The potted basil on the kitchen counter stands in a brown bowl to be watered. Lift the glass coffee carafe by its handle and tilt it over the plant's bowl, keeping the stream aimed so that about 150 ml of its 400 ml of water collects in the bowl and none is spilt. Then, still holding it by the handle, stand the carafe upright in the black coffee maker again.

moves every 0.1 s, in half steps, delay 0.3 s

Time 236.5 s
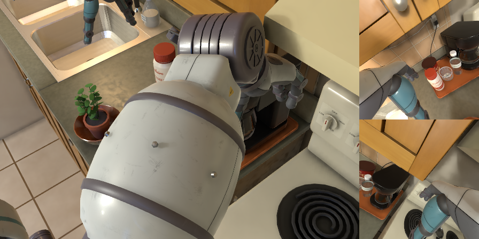C549 R528622358500600500581500559119t521486652i530630654m506630655e457599243 L442642463500600500420500440119t521514652i530370654m506370654e331630507

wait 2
R500502500
Re501496497 L500502500e498496501
Le496492500
Re501488497 Le496490500
R500502500e501488497 Le496492500
Re500486496 Le496488500
Re502484495 Le494486501
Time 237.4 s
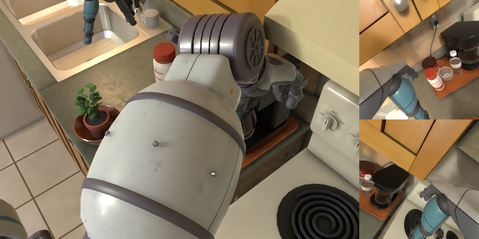C549 R528622358500600500580500559119t521486652i530630654m506630655e457598243 L442642463500600500420500440119t521514652i530370654m506370654e331629507

Re502482495 Le494484501
R500502500e502478495 L500502500e492484502
Re501478493 Le491482500
Re501476493 Le491478500
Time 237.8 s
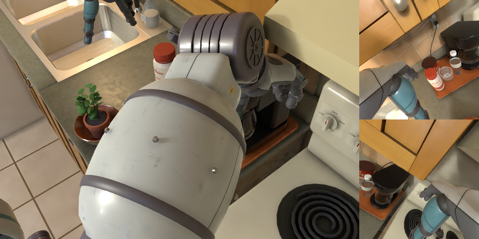C549 R528622358500600500581500559119t521486652i530630654m506630655e457595242 L442642463500600500420500440119t521514652i530370654m506370654e330626507

Re503474494 Le491478500
R500502500e502472492 Le491476500
Re501470493 Le491476500
R502504499e502472495 Le491476500
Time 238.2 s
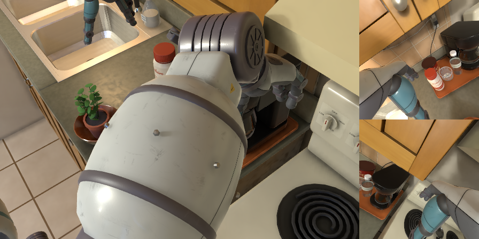C549 R528622358500600500581500559119t521486652i530630654m506630655e457590240 L442642463500600500420500440119t521514652i530370654m506370654e328623508

Re502472495 Le491476500
Re502472495 L500502500e491476500
Re503470496 Le493476499
Re503468496 Le493476499
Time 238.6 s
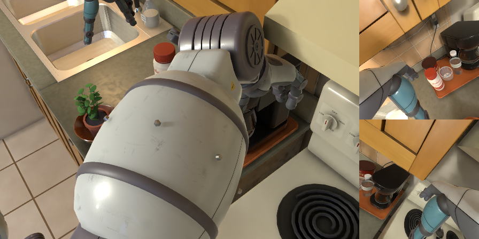C549 R528623358500600500581500559119t521486652i530630654m506630655e458584239 L442642463500600500420500440119t521514652i530370654m506370654e326617508

Re503466496 Le493474499
R501502502e503464496 Le490470499
Re502462499 Le490468499
Re502460499 Le492470498
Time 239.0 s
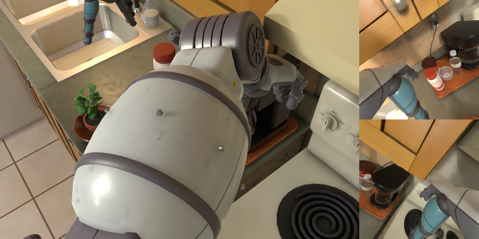C549 R528622358500600500581500559119t521486652i530630654m506630655e458578238 L442642463500600500420500440119t521514652i530370654m506370654e325612508

Re500458500 Le491468496
Re500458500 Le491466496
Re500458500 Le490466494
Re499454503 L499500498e492464493
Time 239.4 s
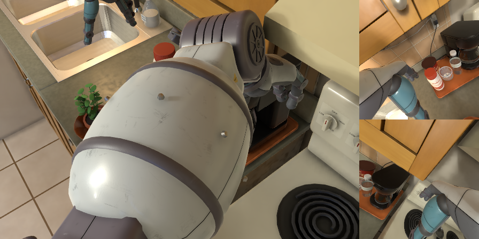C549 R528623358500600500581500559119t521486652i530630654m506630655e458570237 L442642464500600500420500440119t521514652i530370654m506370654e323606507

Re497452504 Le491462491
Re498454505 Le491464491
Re498454505 L500500500e490464490
Re498450508 Le491460487
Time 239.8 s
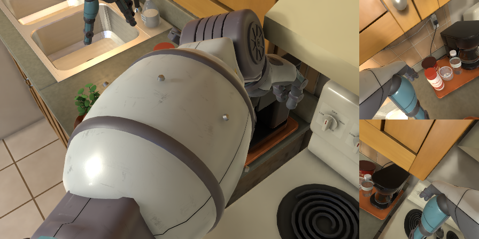C549 R528623358499600500580500559119t521486652i530630654m506630655e458560238 L442642463500600500420500440119t521514652i530370654m506370654e321598506

R502498499e496454509 L500498500e491462487
R499498498e495464507 Le491472489
Re497474506 Le492480490
Re496476505 L500496500e492480490
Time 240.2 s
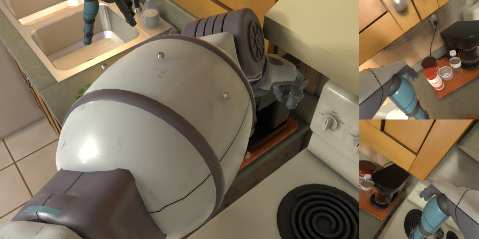C549 R528623358499600500580500559119t521486652i530630654m506630655e458550239 L442642463500600500420500440119t521514652i530370654m506370654e319590504

L500494500e493482492
R499496498 Le496486493
hold
hold
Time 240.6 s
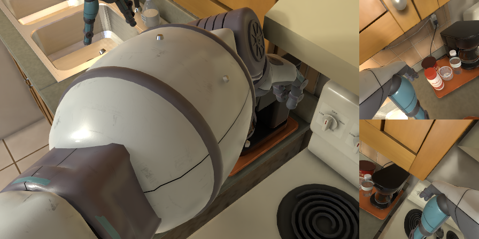C549 R528622358499600500580500559119t521486652i530630654m506630655e457543241 L442642463500600500420500440119t521514652i530370654m506370654e318585502

R500500500
hold
hold
hold
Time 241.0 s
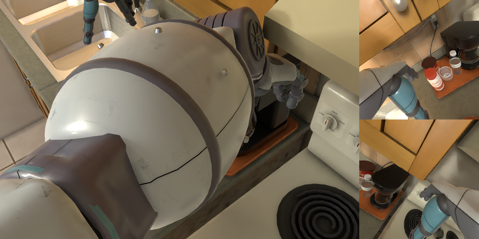C549 R528623358499600500580501559119t521486652i530630654m506630655e457541241 L442642463500600500420500440119t521514652i530370654m506370654e317583501

L499496498
hold
Rt522511503i501509497m500504500
Rt559547496i503525488m500520496
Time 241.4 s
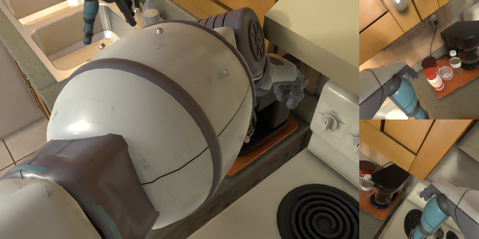C549 R528622358499600500580500559119t521486652i530630654m506630655e457542241 L442642463500600500420500440119t521514652i530370654m506370654e317583501

Rt573584475i505534479m500538488
Rt547607450i507539469m501548477
Rt496598444i505524479m501532481
Rt473562463m500516487
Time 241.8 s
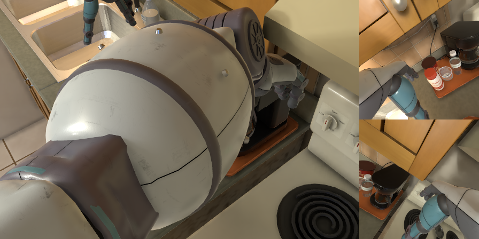C549 R528622358499600500580500559118t548500655i531639650m506637654e457542241 L442642463500600500420500440119t521514652i530370654m506370654e317583501

Rt482523487i500500499m500509491
Rt494505498i499490508m500502498
Rt499500500i497464518m500478514
Rt500499501i496440512m500443520
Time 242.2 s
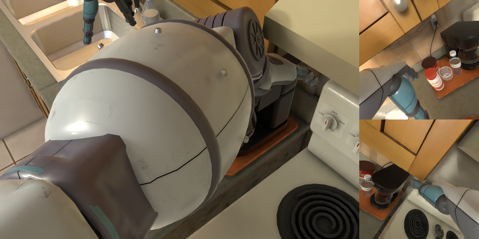C549 R528622358499600500580500559040t585619597i538676622m506683632e456541241 L442642463500600500420500440119t521514652i530370654m506370654e317583501

Rt501498502i497444500m501433507
Ri499463490m501446494
Rt501498501
Rt501499500m500489496
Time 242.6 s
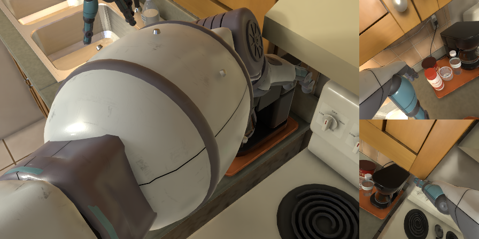C549 R528622358500600500580500560008t583620596i534638640m506660645e456541241 L442642463500600500420500440119t521514652i530370654m506370654e317583501

Rt501498500m500497498
Rt501499500i499493497m500492496
R498506496501502502500i499484491m500482490
R495514496501506506500i499484491m500482491
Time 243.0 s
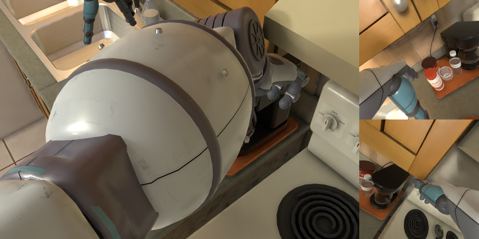C549 R528622358500600500580500560000t583619598i533601630m507606639e456541241 L442642463500600500420500440119t521514652i530370654m506370654e317583501

R492522493501508511500i500486490m500484489
R491528491503510514500t499500500i500497498m500497498
R486540487504514520500t498501500i500497498m500496497
R480550484506520527500t496502500i500497497m500496497
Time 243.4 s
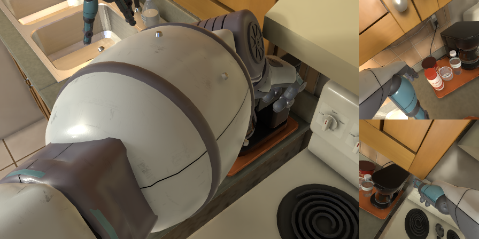C549 R528624358498600501581501558000t584618598i532587622m507590629e457542241 L442642463500600500420500440119t521514652i530370654m506370654e317583501

R471560480506526531500t494503499
R464570476507530537500t494503499i500496496m500496496
R457578471508534544500t503498500i500498499m500499499
R450582471506536549500i500499500
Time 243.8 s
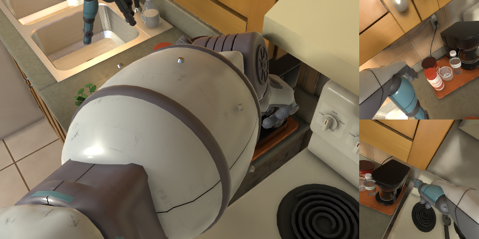C549 R524631355484599505586512549000t582618598i532581617m507582624e458545240 L442642463500600500420500440119t521514652i530370654m506370654e317583501

R442580470506540552500
R438574470505542554500
R435568470505542554500
R434562472505542554500
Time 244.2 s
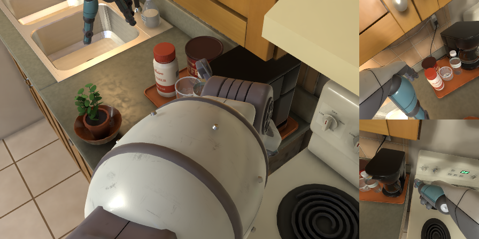C549 R514647350458589517588537529000t581619598i532577614m507579621e460553236 L442642463500600500420500440119t521514652i530370654m506370654e317583501

R435554477505542554500e495546466
R437546480505540554500e492548465
R437536485505540554500e488560458
R436534487505540554500e482568455
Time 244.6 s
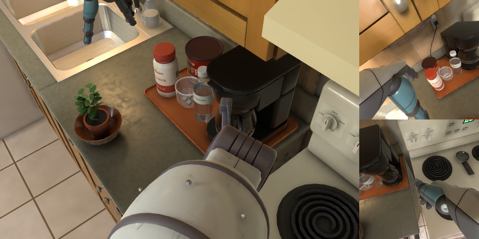C549 R499660345435566537573568506000t583618598i532577615m507579621e461565229 L442642463500600500420500440119t521514652i530370654m506370654e317583501

R443516497508542552500
R451510502512540551500
R465498510514534542500
R475494514515530535500
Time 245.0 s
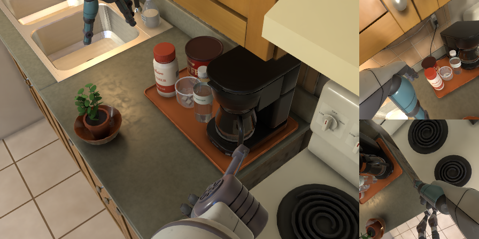C549 R486667343429537561540591492000t583618598i532577615m507579621e458577220 L442642463500600500420500440119t521514652i530370654m506370654e317583501

R484490516514528529500
R491488521516526525500e456630458
R501480527521526521500e455634468
R507478528522528520500
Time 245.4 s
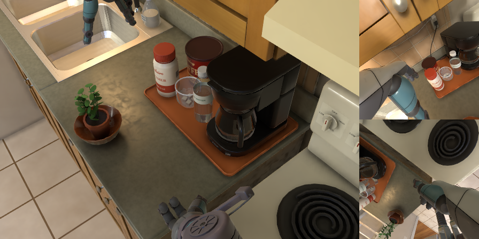C549 R478667345441509580508600494000t583618598i532577615m507579621e452593210 L442641463500600500420500440119t521514652i530370654m506370654e317583501

R515470535526532518500
R535460547534540516500
R559448557542548509500
R579442557543554499500
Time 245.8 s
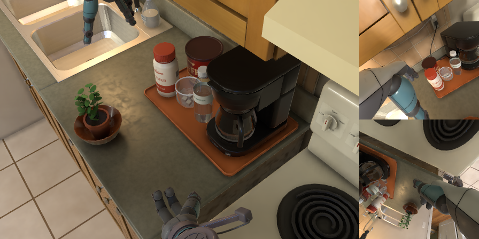C549 R479662351458489590492599508000t583618598i532577615m507579621e443617204 L442641463500600500420500440119t521514652i530370654m506370654e317583501

R593442553541558491500
R603446546535560485500
R604456536530558479500e520546537
R596468525520554478500
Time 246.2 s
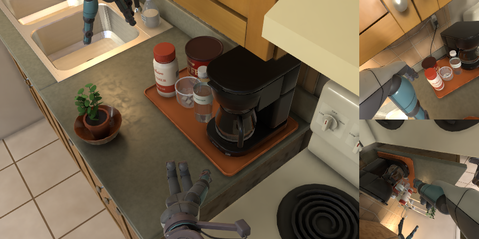C549 R491651362489462592493593537000t583618598i532577615m507579621e437637205 L442642463500600500420500440119t521514652i530370654m506370654e317583501

R586480519514550481500
R577484515508548482500e552472533
R570494511502546483500e552474535
R570502507498546483500e543492540
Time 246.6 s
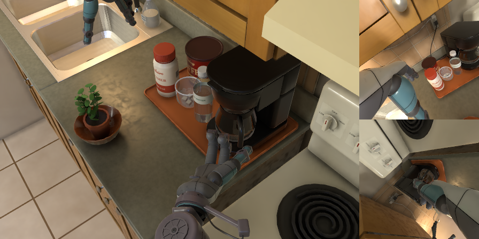C549 R513641369516443581524581553000t583617598i532577615m507579621e441649212 L442642463500600500420500440119t521514652i530370654m506370654e317583501

R572512510492550482500e542516555
R575522516486558478500
R573536521477562479500
R563544527470562482500
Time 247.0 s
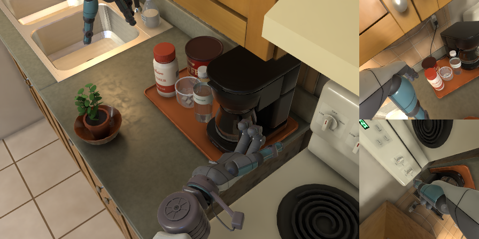C549 R529638371532437570550574544000t583617598i532577615m507579621e450647220 L442641463500600500420500440119t521514652i530370654m506370654e317583501

R549556530463560486500
R534564534457556489500
R523566538454552491500
R511570540451548495500
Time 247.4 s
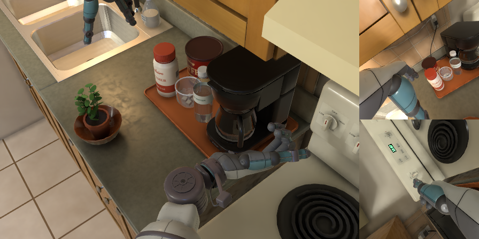C549 R544645374550440562572569508000t583617598i532577615m507579621e458657237 L442641463500600500420500440119t521514652i530370654m506370654e317583501

R500570541451542495500e508542601
R492566539452538497500e504534594
R486560537453534498500e501532589
R481560536456530499500e497532582
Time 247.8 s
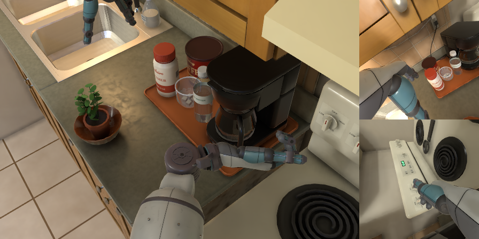C549 R550659381569456558571558460000t583617598i532577615m507579621e461669258 L442642463500600500420500440119t521514652i530370654m506370654e317583501

R479554532460526502500e497526573
R480544529464524501500e495520565
R480538525470520500500e493516554
R481532520475514500500
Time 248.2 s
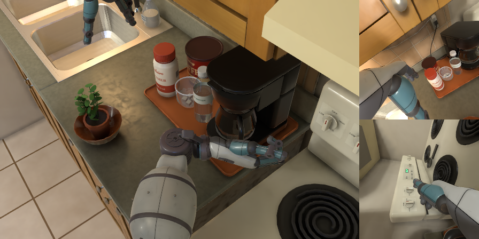C549 R548673389581473552558539429000t583617598i532577615m507579621e462676276 L442642463500600500420500440119t521514652i530370654m506370654e317583501

R486522512482510501500
R492512507489506501500
R496506505496502500500
R498502501497502499500
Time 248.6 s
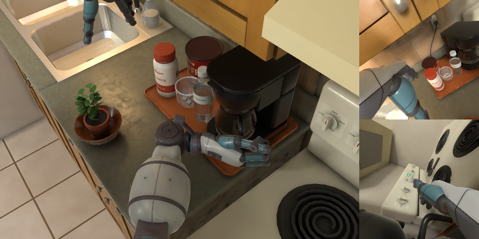C549 R544682394588485545547521414000t583617598i532577615m507579621e461680288 L442642463500600500420500440119t521514652i530370654m506370654e317583501

hold
hold
R500500500
R499500503
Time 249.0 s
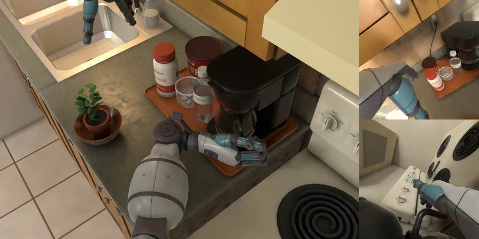C549 R543684395590487543544517412000t583617598i532577615m507579621e460681290 L442642463500600500420500440119t521514652i530370654m506370654e317583501

R498502505502502499500
R499502510501504497500
R498502517503506496500
R498502526503508496500
R501500531502510495500
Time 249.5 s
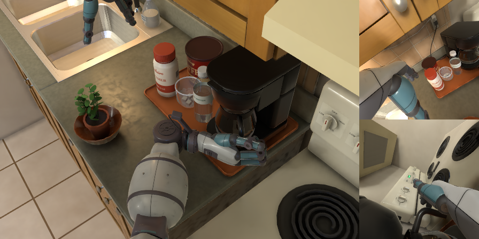C549 R542684396590486541543517411000t583617598i532577615m507579621e460681291 L442642463500600500420500440119t521514652i530370654m506370654e317583501

R507500530502510495500
R514500525501508497500e501494543
R515500515
R512498505
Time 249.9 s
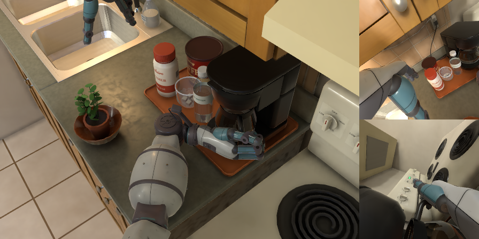C549 R543684401592483536538516409000t583617598i532577615m507579621e459683300 L442642463500600500420500440119t521514652i530370654m506370654e317583501

R504502500
hold
hold
hold
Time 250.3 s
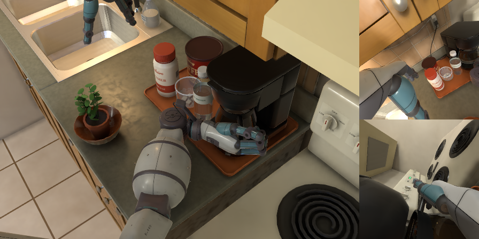C549 R545684403593482533536516408000t583617598i532577615m507579621e459682306 L442642463500600500420500440119t521514652i530370654m506370654e317583501

Ri500497496m500496495
Ri500492488m500491486
Ri500492488m500491486
Ri500492487m500491486
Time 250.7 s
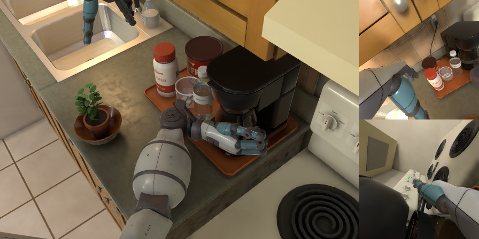C549 R545684403593482533536516408000t583617598i532577615m507579621e459682306 L442642463500600500420500440119t521514652i530370654m506370654e317583501

Ri499492487m500491485
Ri500493487m500492485
Rm500495491
Rt500501500i500500501m500500501
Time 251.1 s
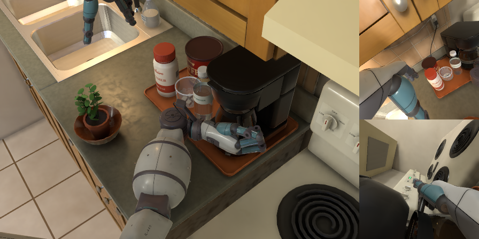C549 R545684403593482533536516408000t583617598i532567599m507568604e459682306 L442642463500600500420500440119t521514652i530370654m506370654e317583501

Rt498502500i501500500m500501500
Rt495503499i500500499m500500499
Rt494503499i500500499m500500499
Rt495502499i500500499m500500499
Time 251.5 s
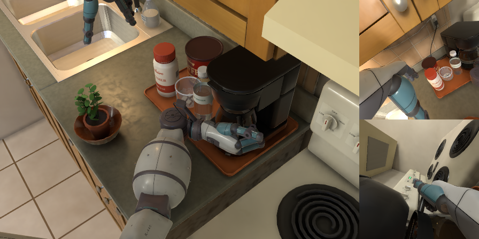C549 R545684403593482533536516408000t583618598i532562591m507562594e459682306 L442642463500600500420500440119t521514652i530370654m506370654e317583501

Rt496502499i500500498m500500498
hold
Rt498501500
Rt500499500i500500498m500500498
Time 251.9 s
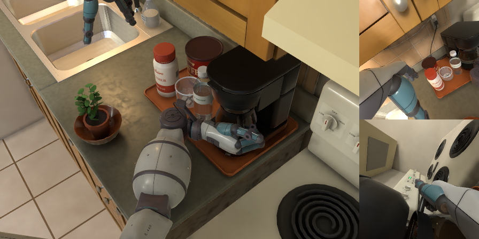C549 R545684403593482533536516408000t577621597i532562590m507562592e459682306 L442642463500600500420500440119t521514652i530370654m506370654e317583501

Rt504498501
Rt508496502m500500498
Ri500500498m500500498
Rm500500498
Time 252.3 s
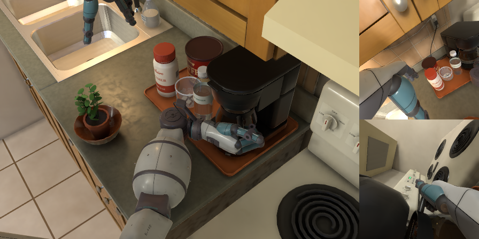C549 R545684403593482533536516408000t575621597i532562588m507562590e459682306 L442642463500600500420500440119t521514652i530370654m506370654e317583501

Rm500500498
Ri500500498m500500498
Rm500500498
Rm500500498
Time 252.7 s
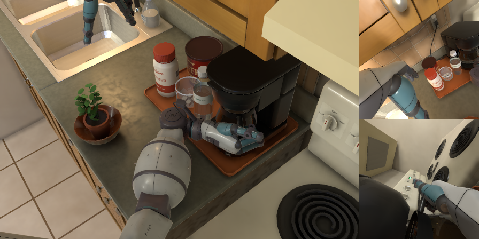C549 R545684403593482533536516408000t584618599i532562587m507562587e459682306 L442642463500600500420500440119t521514652i530370654m506370654e317583501

Ri500500498m500500498
Rm500500498
Rm500500498
Ri500500498m500500498
Rm500500498
Ri500500497m500500498
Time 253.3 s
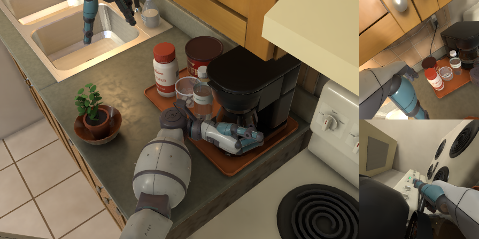C549 R545684403593482533536516408000t584618599i532561586m507562583e459682306 L442642463500600500420500440119t521514652i530370654m506370654e317583501

R500498500502500499500m500500497
R499492498
R498486496504498500500m500500497
R490484490508494502500m500500499
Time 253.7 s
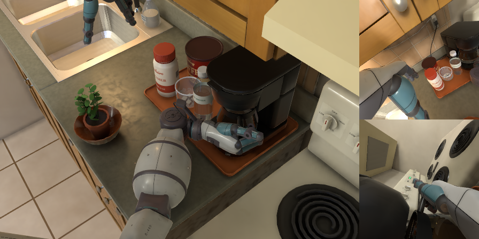C549 R546684403593482533536516408000t584618599i532561585m507562581e459682306 L442642463500600500420500440119t521514652i530370654m506370654e317583501

R478486480509488504500m500500499
R463492466508480502500m500500499e502500421
R453492455507474501500i501500497m500501497e504494395
R440494449504468503500e500488376
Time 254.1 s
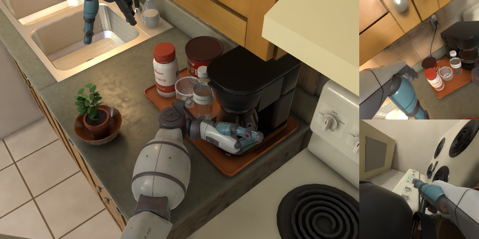C549 R544682402592481535538520410000t584618599i532561585m507561580e459682304 L442642464500600500420500440119t521514652i530370654m506370654e317583501

R431494449501464502500e498480368
R422490458495462498500i500500496m500501496e500470379
R422486475490464494500e499466400
R424482494483468489500m500501496e502468428
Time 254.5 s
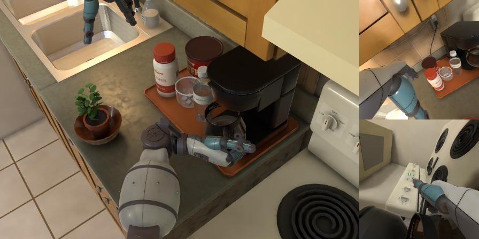C549 R533681394584481551555523420000t584617599i532560584m507561579e459681285 L442642463500600500420500440119t521514652i530370654m506370654e317583501

R428478510479472487500i501500496m500501496e505472451
R430480523477476483500m500501496e509478470
R432476531476478481500m500501496e510480485
R433474537475480480500i501501496m500501496e511484494
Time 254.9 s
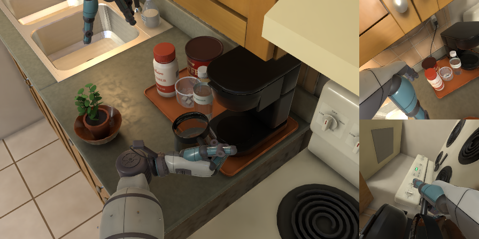C549 R516678391568483572573512433000t584617599i531558582m507560577e459675264 L442641463500600500420500440119t521514652i530370654m506370654e317583501

R434474538477482479500e510486501
R434480541477482479500i501501496m500501496e510490506
R437478544476482477500e510490510
R436480545478484476500i501501496e511490512
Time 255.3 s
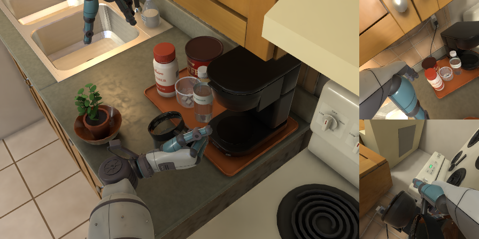C549 R501674398554488583582489444000t585617598i532557582m507558575e461671260 L442641463500600500420500440119t521514652i530370654m506370654e317583501

R433480544477484474500m500501496e510492515
R434482541479484475500e509492513
R436486538480484477500e511492512
R447486532482486480500i501501496m500501496e510492510
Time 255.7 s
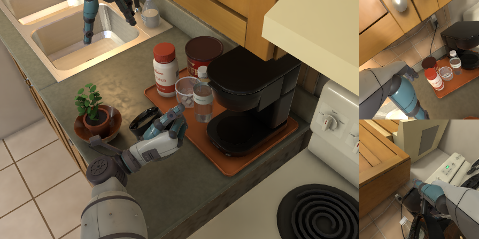C549 R487670407543494590584466457000t585617598i532557581m507558573e462670262 L442641463500600500420500440119t521514652i530370654m506370654e317583501

R456490524487490484500e508494510
R470492516491492489500
R481496511493494495500i501501496m500501496
R491498505
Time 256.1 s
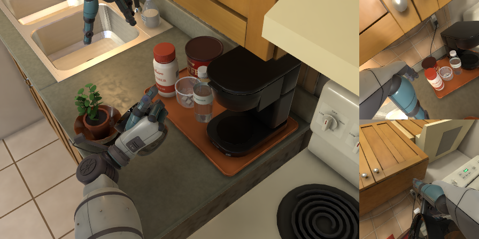C549 R475668415534500594580447471000t585617598i532556581m507557571e464669265 L442642463500600500420500440119t521514652i530370654m506370654e317583501

hold
Rm500501497
hold
Ri501502495
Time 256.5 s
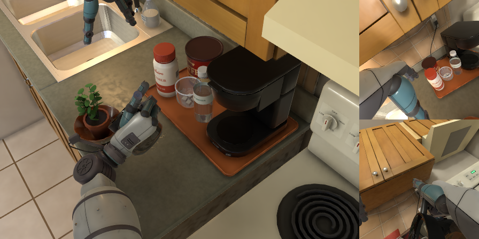C549 R471668417531501595578443475000t585617598i532556581m507556569e465669266 L442642463500600500420500440119t521514652i530370654m506370654e317583501

R500498500496500502500
hold
Ri501502495
hold
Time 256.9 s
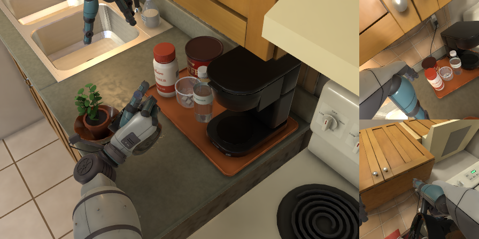C549 R471668417531501595578443475000t585617598i532555581m507555568e465668266 L442642463500600500420500440119t521514652i530370654m506370654e317583501

hold
hold
hold
hold
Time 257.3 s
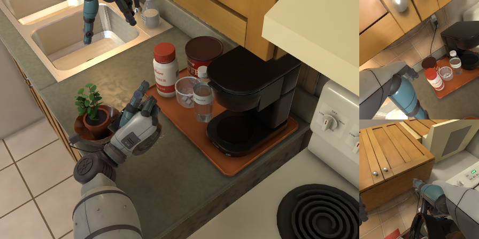C549 R471668417531502595578443475000t586617598i532555580m507555568e465668266 L442642463500600500420500440119t521514652i530370654m506370654e317583501

hold
hold
hold
hold
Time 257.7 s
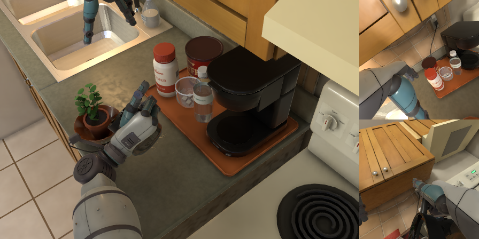C549 R471668417531502595578443475000t586617598i532555580m507555568e465668266 L442642463500600500420500440119t521514652i530370654m506370654e317583501

hold
hold
hold
R496498502496500500500
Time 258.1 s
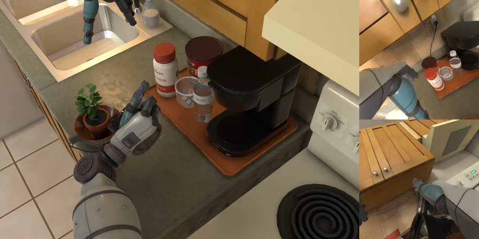C549 R471668417531502595578443475000t586617598i532555580m507555568e465668266 L442642463500600500420500440119t521514652i530370654m506370654e317583501

R493500504495502498500
R487502505491502496500
R483508507491504496500
R482510508491504496500
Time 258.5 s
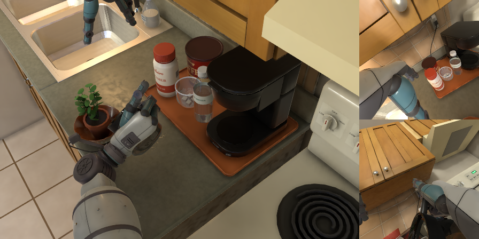C549 R471668417531502595578442476000t586617598i532555580m507555568e465668266 L442642463500600500420500440119t521514652i530370654m506370654e317583501

R480512509491504496500
R482510508490504494500
R482510508490504494500
R484504509491502491500
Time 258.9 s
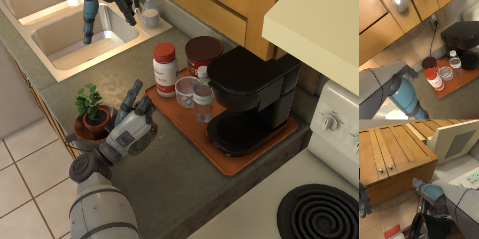C549 R468670418534505594575438476000t586617598i532555580m507555568e464670268 L442642463500600500420500440119t521514652i530370654m506370654e317583501

R486498508491502491500
R489496506491500491500m500502498
R491496505491500491500e507490505
R495498503492500493500e509490504
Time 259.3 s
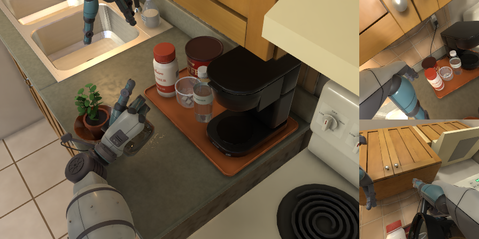C549 R464672420537508593570432478000t586617598i532555580m507555568e463673271 L442642463500600500420500440119t521514652i530370654m506370654e317583501

R496498502493500495500
R496498500494500497500
hold
R498496501496500500500
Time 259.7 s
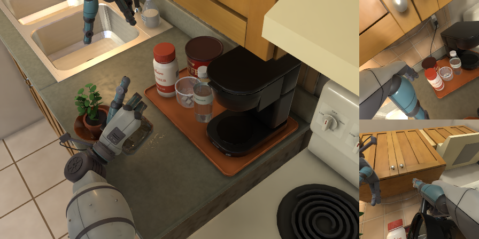C549 R463672421538510592565427481000t586617598i532555580m507555567e464672272 L442642463500600500420500440119t521514652i530370654m506370654e317583501

R498498501495500498500
hold
hold
R498498501497498499500
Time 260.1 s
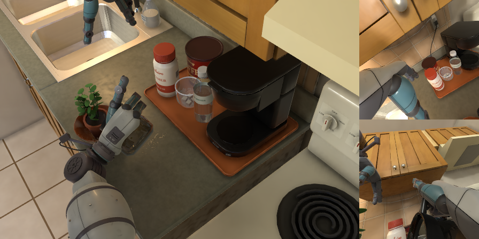C549 R462672422538511592564425482000t586617598i532555580m507555567e465671272 L442642463500600500420500440119t521514652i530370654m506370654e317583501

hold
R497496499495500498500
hold
hold
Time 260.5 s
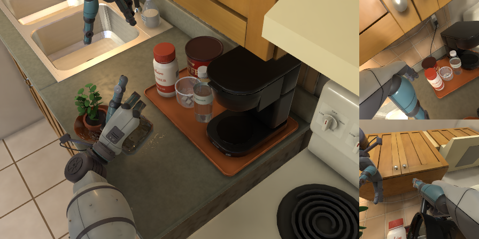C549 R462671422538511592562424483000t586617598i532555580m507555567e465671272 L442642463500600500420500440119t521514652i530370654m506370654e317583501

R498498501497500499500
hold
R498498501496500500500
R498498501496500500500
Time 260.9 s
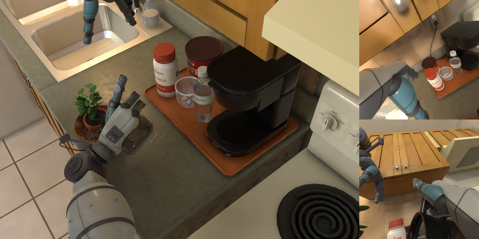C549 R462671422538511592561423484000t586617598i532555580m507555567e465671272 L442642463500600500420500440119t521514652i530370654m506370654e317583501

R498496501495500498500
hold
hold
R497498499497500499500
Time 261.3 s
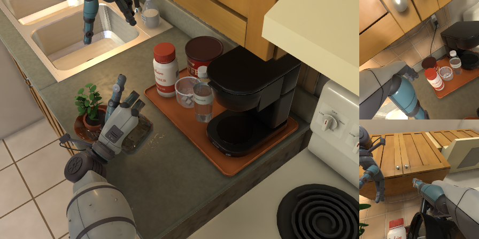C549 R462671422538512592560422485000t586617598i532555580m507555567e465671272 L442642463500600500420500440119t521514652i530370654m506370654e317583501

hold
R498498501497500499500
R498498501495500498500
hold
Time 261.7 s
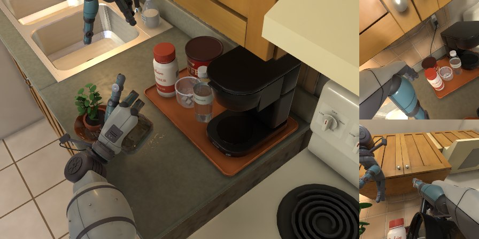C549 R461671422538512592559421485000t586617598i532555580m507555567e465671272 L442642463500600500420500440119t521514652i530370654m506370654e317583501

hold
R497496499497500499500
hold
hold
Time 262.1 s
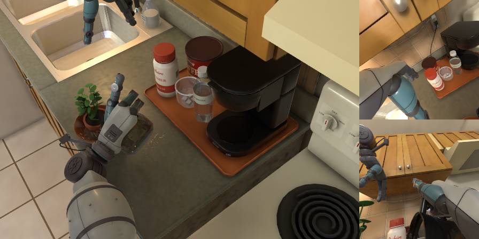C549 R461671423539512591558420486000t586617598i532555580m507555567e465670272 L442642463500600500420500440119t521514652i530370654m506370654e317583501

R500498500
hold
hold
hold
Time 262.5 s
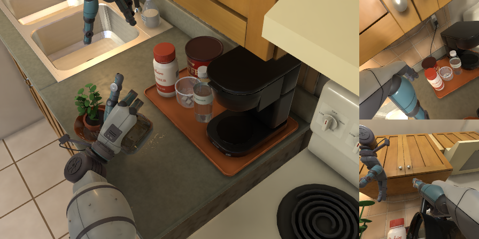C549 R461671423539512591557419486000t586617598i532555580m507555567e465670272 L442642463500600500420500440119t521514652i530370654m506370654e317583501

hold
hold
hold
hold
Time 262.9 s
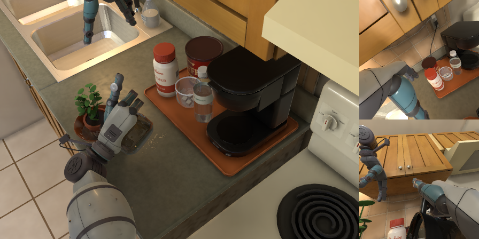C549 R461671423539512591557419486000t586617598i532555580m507555567e465670272 L442642463500600500420500440119t521514652i530370654m506370654e317583501

hold
hold
hold
hold
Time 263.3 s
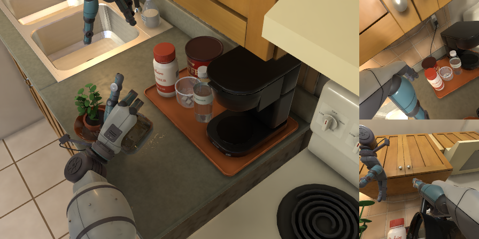C549 R461671423539512591557419486000t586617598i532555580m507555567e465670272 L442642463500600500420500440119t521514652i530370654m506370654e317583501

hold
R498498501495500498500
R496498502494500497500
R496498502495500496500
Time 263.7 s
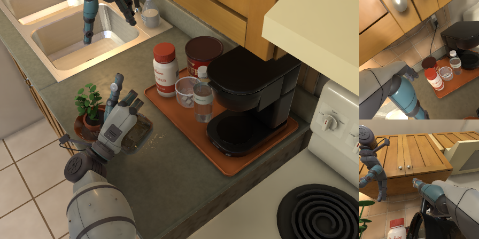C549 R461671423539512591557419486000t586617598i532555580m507555567e465670272 L442642463500600500420500440119t521514652i530370654m506370654e317583501

R496498502496498497500
R498498501495498498500
R498496501495500498500
hold
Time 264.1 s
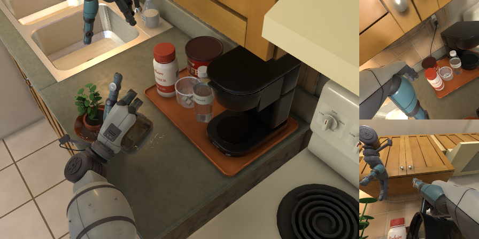C549 R461671423539513591555417488000t586617598i532555580m507555567e466670273 L442642463500600500420500440119t521514652i530370654m506370654e317583501

R496496500497500499500
hold
R498498501497500499500
R498498501496500497500
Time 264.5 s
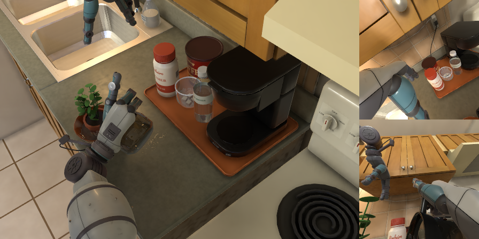C549 R460671423539514591554416489000t586617598i532555580m507555567e466670273 L442642463500600500420500440119t521514652i530370654m506370654e317583501

R498496501
R500496500496500500500
hold
R497498499497500499500
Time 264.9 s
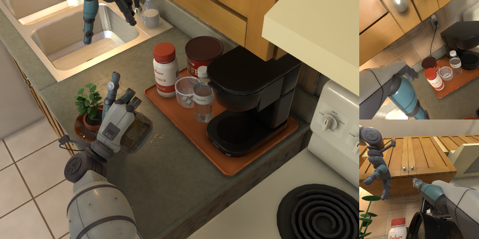C549 R460671423539513591552415490000t586617598i532555580m507555567e466670273 L442642463500600500420500440119t521514652i530370654m506370654e317583501

hold
R498498501497500499500
R498496501496500500500
R498496501495500498500
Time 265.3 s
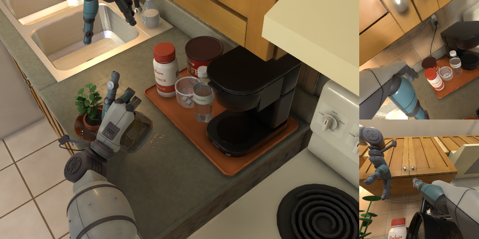C549 R460670423539514591552415490000t586617598i532555580m507555567e466669273 L442642463500600500420500440119t521514652i530370654m506370654e317583501

hold
R498498501
R498498501497500499500
hold
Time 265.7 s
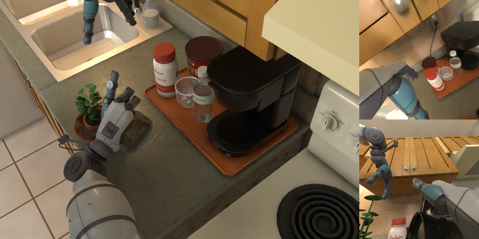C549 R459670424540515591551414492000t586617598i532555580m507555567e466669273 L442642463500600500420500440119t521514652i530370654m506370654e317583501

R497498499497500499500
R497496499
Re504492503
R502498499499500503500
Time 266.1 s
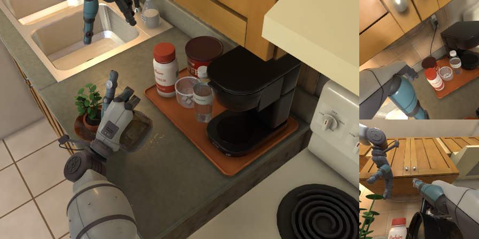C549 R459670424540514591550414492000t586617598i532555580m507555567e466669273 L442642463500600500420500440119t521514652i530370654m506370654e317583501

R507500496501500506500
R510506492504500511500
R513504491507500517500
R513502491508500518500
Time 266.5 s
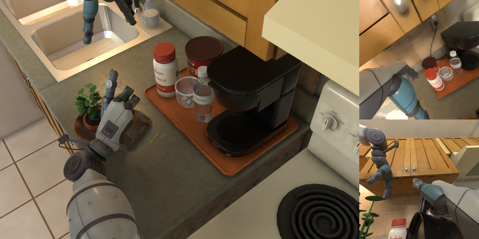C549 R459670424540514591550414491000t586617598i532555580m507555567e467669273 L442641463500600500420500440119t521514652i530370654m506370654e317583501

R513502491508500514500
R506502494503500510500
hold
hold
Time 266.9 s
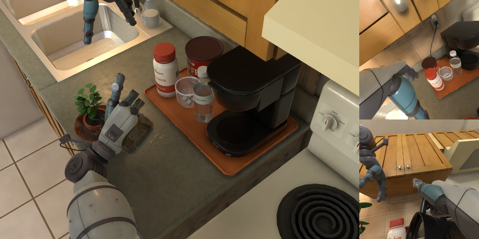C549 R462671422538512592559421486000t586617598i532555580m507555567e465670272 L442642463500600500420500440119t521514652i530370654m506370654e317583501

R500498500
hold
hold
hold
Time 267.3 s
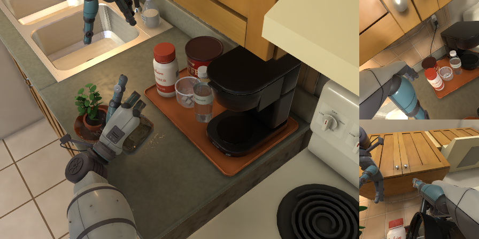C549 R462671422537512592561422485000t586617598i532555580m507555567e465670271 L442642463500600500420500440119t521514652i530370654m506370654e317583501

hold
hold
hold
hold
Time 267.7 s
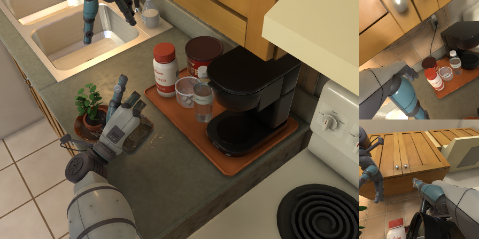C549 R463671422538512592561422485000t586617598i532555580m507555567e465670271 L442642463500600500420500440119t521514652i530370654m506370654e317583501

hold
hold
hold
hold
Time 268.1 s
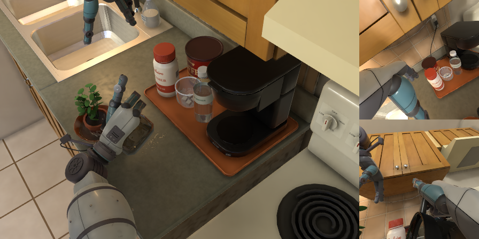C549 R462671422538512592561422485000t586617598i532555580m507555567e465670271 L442642463500600500420500440119t521514652i530370654m506370654e317583501

hold
hold
hold
hold
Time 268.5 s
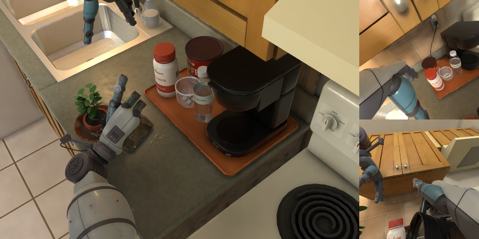C549 R463671422538512592561422485000t586617598i532555580m507555567e465670271 L442642463500600500420500440119t521514652i530370654m506370654e317583501

hold
hold
hold
hold
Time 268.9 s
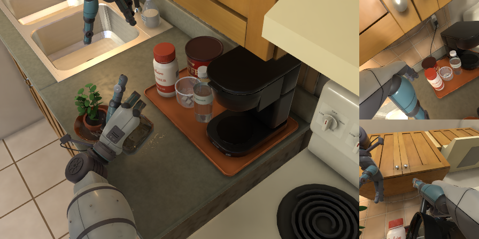C549 R462671422538512592561422485000t586617598i532555580m507555567e465670271 L442642463500600500420500440119t521514652i530370654m506370654e317583501

hold
hold
hold
hold
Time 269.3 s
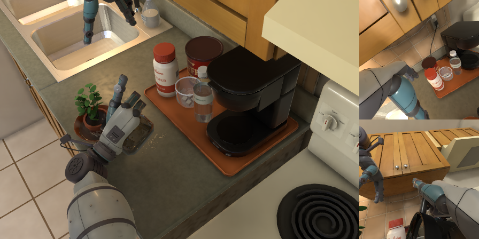C549 R462671422538512592561422485000t586617598i532555580m507555567e465670271 L442642463500600500420500440119t521514652i530370654m506370654e317583501

hold
hold
hold
hold
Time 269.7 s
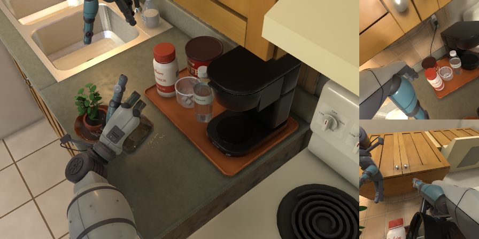C549 R462671422538512592561422485000t586617598i532555580m507555567e465670271 L442642463500600500420500440119t521514652i530370654m506370654e317583501

hold
hold
hold
hold
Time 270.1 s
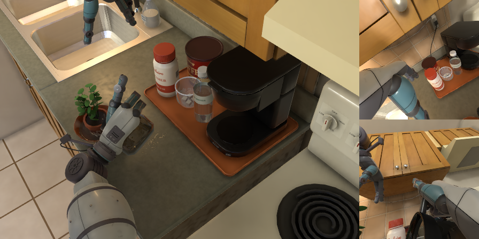C549 R462671422538512592561422485000t586617598i532555580m507555567e465670271 L442642463500600500420500440119t521514652i530370654m506370654e317583501

hold
hold
hold
hold
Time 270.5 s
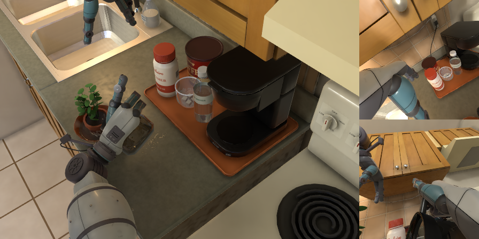C549 R463671422538512592561422485000t586617598i532555580m507555567e465670271 L442642463500600500420500440119t521514652i530370654m506370654e317583501

hold
hold
hold
hold
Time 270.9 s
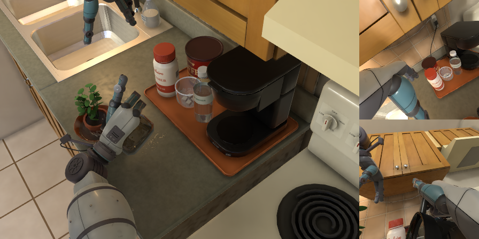C549 R462671422538512592561422485000t586617598i532555580m507555567e465670271 L442642463500600500420500440119t521514652i530370654m506370654e317583501

hold
hold
hold
hold
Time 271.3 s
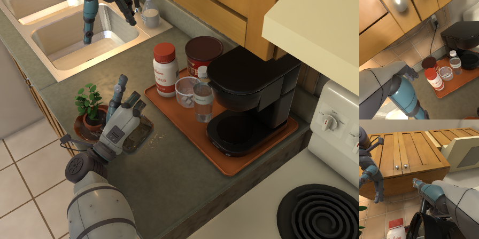C549 R462671422538512592561422485000t586617598i532555580m507555567e465670271 L442642463500600500420500440119t521514652i530370654m506370654e317583501

hold
hold
hold
hold
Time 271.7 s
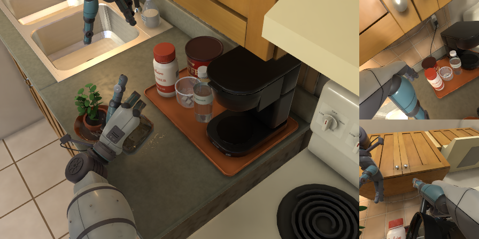C549 R462671422538512592561422485000t586617598i532555580m507555567e465670271 L442642463500600500420500440119t521514652i530370654m506370654e317583501

hold
hold
hold
hold
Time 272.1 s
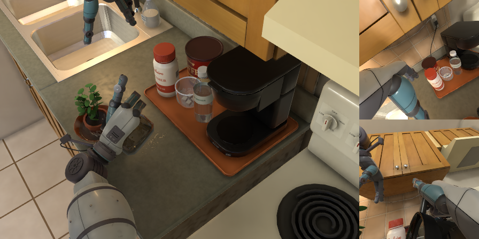C549 R462671422538512592561422485000t586617598i532555580m507555567e465670271 L442642463500600500420500440119t521514652i530370654m506370654e317583501

hold
hold
hold
hold
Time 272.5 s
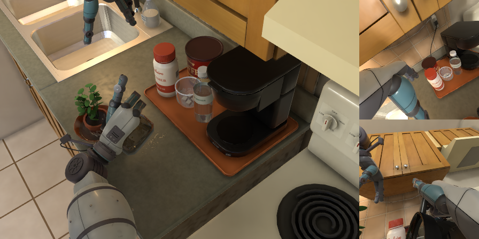C549 R462671422538512592561422485000t586617598i532555580m507555567e465670271 L442642463500600500420500440119t521514652i530370654m506370654e317583501

hold
hold
hold
hold
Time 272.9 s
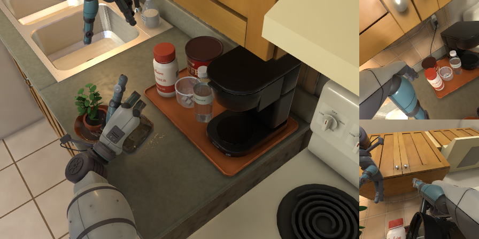C549 R463671422538512592561422485000t586617598i532555580m507555567e465670271 L442642463500600500420500440119t521514652i530370654m506370654e317583501

hold
hold
hold
hold
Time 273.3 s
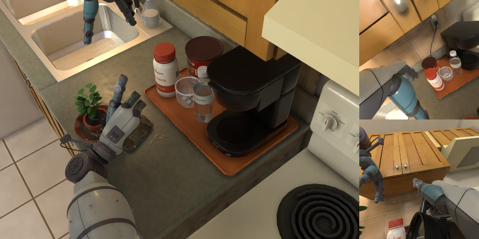C549 R463671422538512592561422485000t586617598i532555580m507555567e465670271 L442642463500600500420500440119t521514652i530370654m506370654e317583501

hold
hold
hold
hold
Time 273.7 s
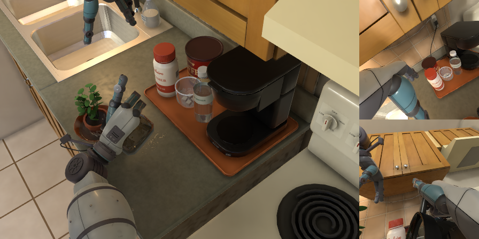C549 R462671422538512592561422485000t586617598i532555580m507555567e465670271 L442642463500600500420500440119t521514652i530370654m506370654e317583501

hold
hold
hold
hold
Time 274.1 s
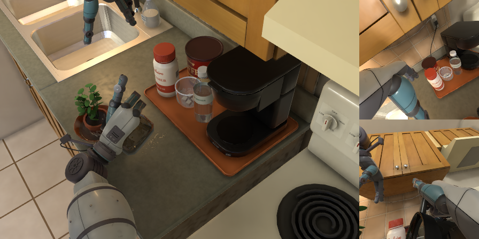C549 R462671422538512592561422485000t586617598i532555580m507555567e465670271 L442642463500600500420500440119t521514652i530370654m506370654e317583501

hold
hold
hold
hold
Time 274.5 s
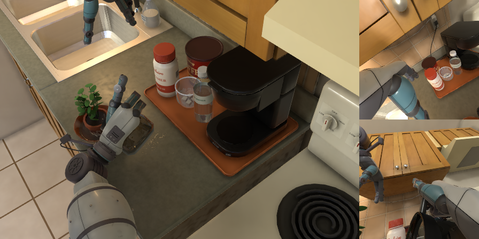C549 R462671422538512592561422485000t586617598i532555580m507555567e465670271 L442642463500600500420500440119t521514652i530370654m506370654e317583501

hold
hold
hold
hold
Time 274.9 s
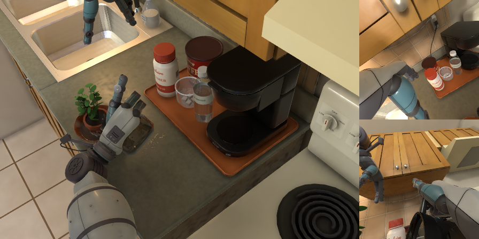C549 R462671422538512592561422485000t586617598i532555580m507555567e465670271 L442642463500600500420500440119t521514652i530370654m506370654e317583501

hold
hold
R504498498499500503500
R506496494503500505500
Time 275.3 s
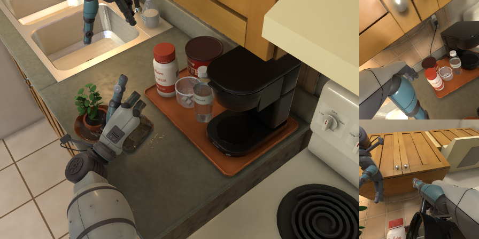C549 R462671422538512592561422485000t586617598i532555580m507555567e465670271 L442642463500600500420500440119t521514652i530370654m506370654e317583501

R513494491506500511500
R520492487508500514500e502494492
R528490480511502519500e504490486
R537490475514502525500e501492481
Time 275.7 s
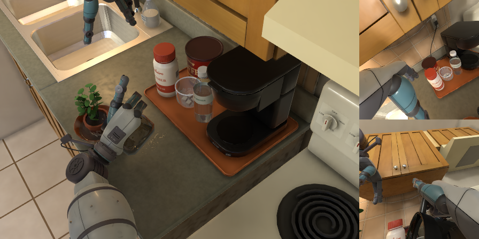C549 R463671421537511592563424483000t586617598i532555580m507555567e465670271 L442642463500600500420500440119t521514652i530370654m506370654e317583501

R544492471516502530500e496492477
R552496469517506532500e496494477
R557498466517510532500e494498481
R560506464516512530500e492502482
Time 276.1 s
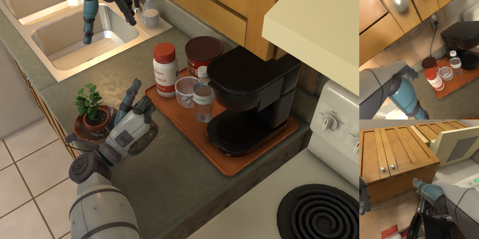C549 R470669417537507593573436476000t586617598i532555580m507555567e465669268 L442642463500600500420500440119t521514652i530370654m506370654e317583501

R564510462518514529500e493502483
R566512462520516528500e493504488
R566516462519518526500e492506490
R564518462519518526500e492508493
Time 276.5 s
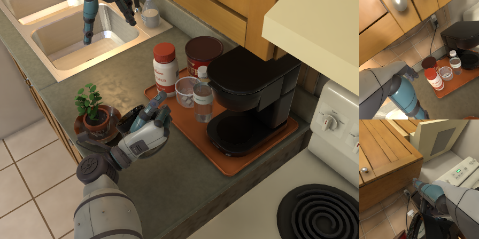C549 R482670409541501591582457463000t586617598i532555580m507555567e464669263 L442642463500600500420500440119t521514652i530370654m506370654e317583501

R564516462519518526500i501502495e490508494
R561520462521520525500e491510496
R562520463522520524500e492512502
R562520468522522524500e493514508
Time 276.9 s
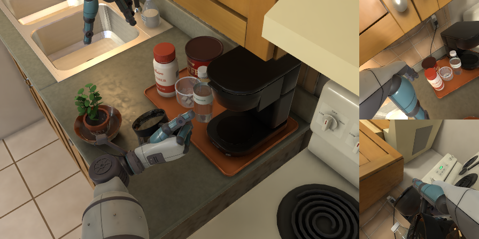C549 R496673401551495586583479449000t586617598i532555580m507555567e462670260 L442642463500600500420500440119t521514652i530370654m506370654e317583501

R565520473522524522500e494518517
R566518479521524521500e492520527
R570518486519528517500e494526540
R571514497518530515500e496528559
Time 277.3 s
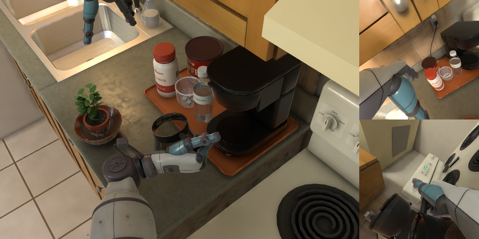C549 R510677393564490576577501436000t586617598i532555580m507555567e460672260 L442642463500600500420500440119t521514652i530370654m506370654e317583501

R571514513513534511500e499530581
R572504527508534507500e502526599
R567502538503534505500e503522613
R563500543500534504500e501518618
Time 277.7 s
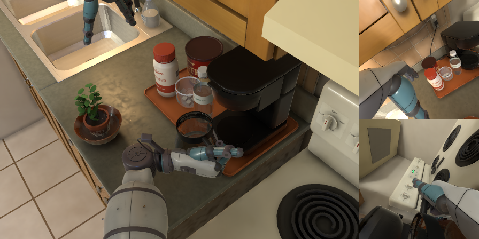C549 R525681389578487561563518424000t586617598i532555580m507555567e459677267 L442642463500600500420500440119t521514652i530370654m506370654e317583501

R556496544499532503500e490522618
R549498539501528502500e480524609
R537504530500522504500
R526502522500518504500
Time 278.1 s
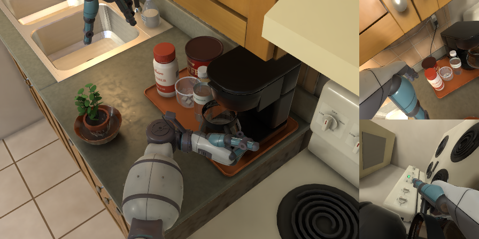C549 R540682396590487541543520412000t586617598i532555580m507555567e460681288 L442642463500600500420500440119t521514652i530370654m506370654e317583501

R515502515
R507510508499504503500
R503512501
R500508500
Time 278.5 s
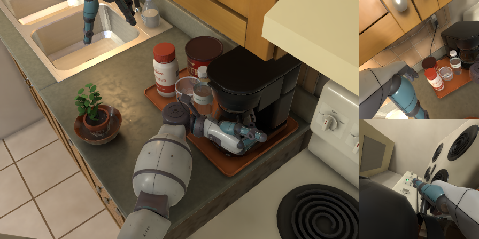C549 R548683401595487527529520406000t586617598i532555580m507555567e457684307 L442642463500600500420500440119t521514652i530370654m506370654e317583501

hold
hold
hold
R501502502500502500500i501502496m500501497
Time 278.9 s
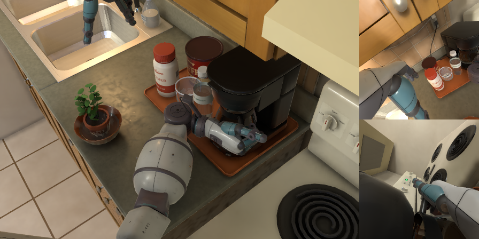C549 R548685401596487526529520406000t586617598i532555580m507555567e456684309 L442642463500600500420500440119t521514652i530370654m506370654e317583501

Ri500502506m500500509
Ri500511524m500506537
R500502500500500500500i500520533m500523554
Ri500521528
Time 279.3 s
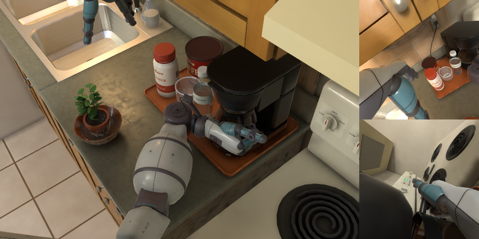C549 R548685401596487526528520406000t586617598i532555581m507555567e456685310 L442642463500600500420500440119t521514652i530370654m506370654e317583501

Ri500513513m500520521
Ri500509506m500511507
Rm500507504
hold
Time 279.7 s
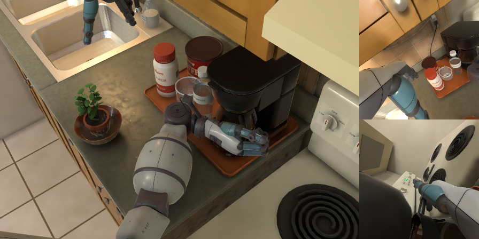C549 R548685401596488526528520406000t584618599i532575615m507574620e456685310 L442642463500600500420500440119t521514652i530370654m506370654e317583501

hold
hold
hold
hold
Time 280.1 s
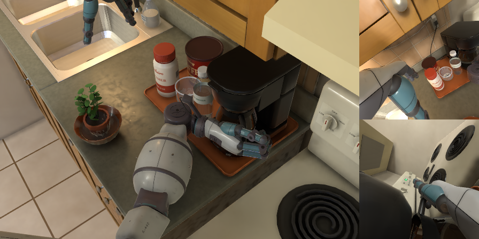C549 R548685401596487526528520406000t583618599i532581619m507583625e456685310 L442642463500600500420500440119t521514652i530370654m506370654e317583501

hold
hold
R500498496500498500500
R498498488500496500500
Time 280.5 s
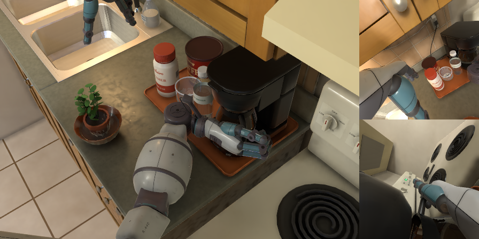C549 R548685401596487526528520406000t583618599i532581619m507583625e456685310 L442642463500600500420500440119t521514652i530370654m506370654e317583501

R495498475500494500500
R493498467500492500500
R490496462500490500500e506496437
R489494460500488500500e510492431
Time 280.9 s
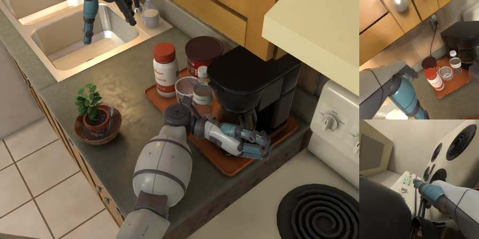C549 R548685400595488528530520407000t583618599i532581619m507583625e456685308 L442642463500600500420500440119t521514652i530370654m506370654e317583501

R485488460500484500500
R476482461500480500500
R464468460501476497500
R458462457501474497500e505472397
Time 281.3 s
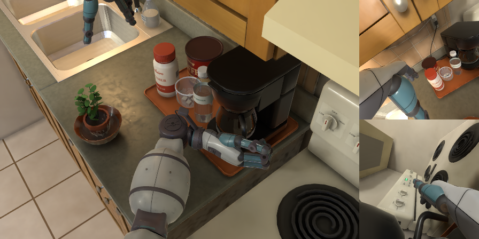C549 R546684392593488535537520409000t583618599i532581619m507583625e457684296 L442642463500600500420500440119t521514652i530370654m506370654e317583501

R459464459500474500500e507466400
R466466466500476500500e504464413
R470476475500480500500e501470431
R478478480501484497500
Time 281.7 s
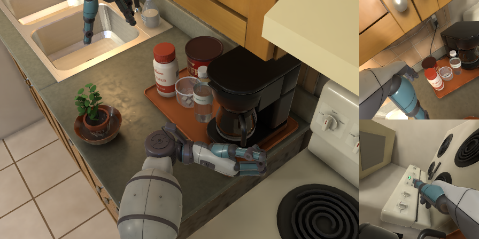C549 R538677385585487550552520417000t583618599i532581619m507583625e457681276 L442642463500600500420500440119t521514652i530370654m506370654e317583501

R483486486500490500500
R491494491500494500500
R498494496
R499498498
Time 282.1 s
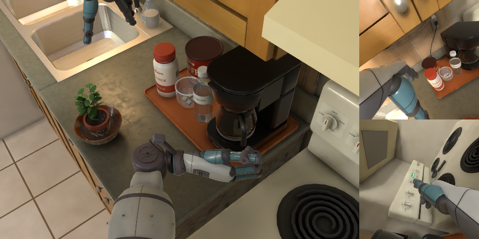C549 R531672380578487561563520425000t583618599i532581619m507583625e458675261 L442642463500600500420500440119t521514652i530370654m506370654e317583501

hold
hold
hold
hold
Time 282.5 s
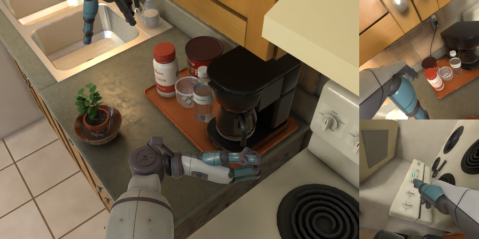C549 R530671379577487563564520426000t583618599i532581619m507583625e458674258 L442642463500600500420500440119t521514652i530370654m506370654e317583501

hold
hold
hold
hold
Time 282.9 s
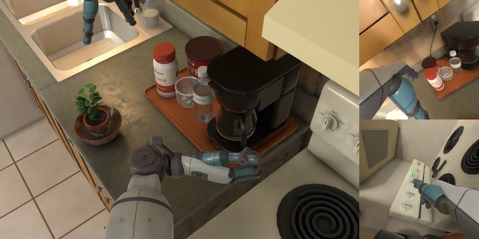C549 R530671379577487563564520426000t583618599i532581619m507583625e458674258 L442642463500600500420500440119t521514652i530370654m506370654e317583501

hold
hold
hold
hold
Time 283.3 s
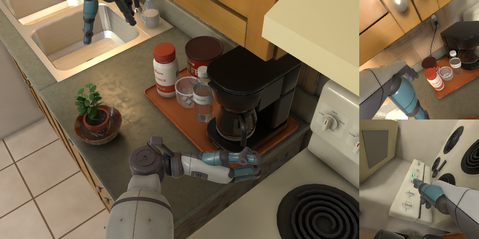C549 R530671379577487563564520426000t583618599i532581619m507583625e458674258 L442642463500600500420500440119t521514652i530370654m506370654e317583501

hold
hold
hold
hold
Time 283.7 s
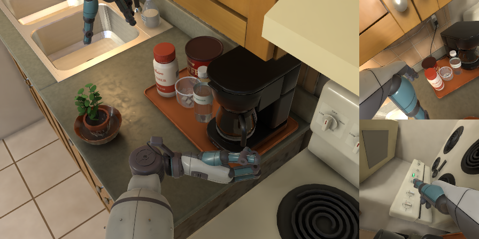C549 R530671379577487563564520426000t583618599i532581619m507583625e458674258 L442642463500600500420500440119t521514652i530370654m506370654e317583501

done
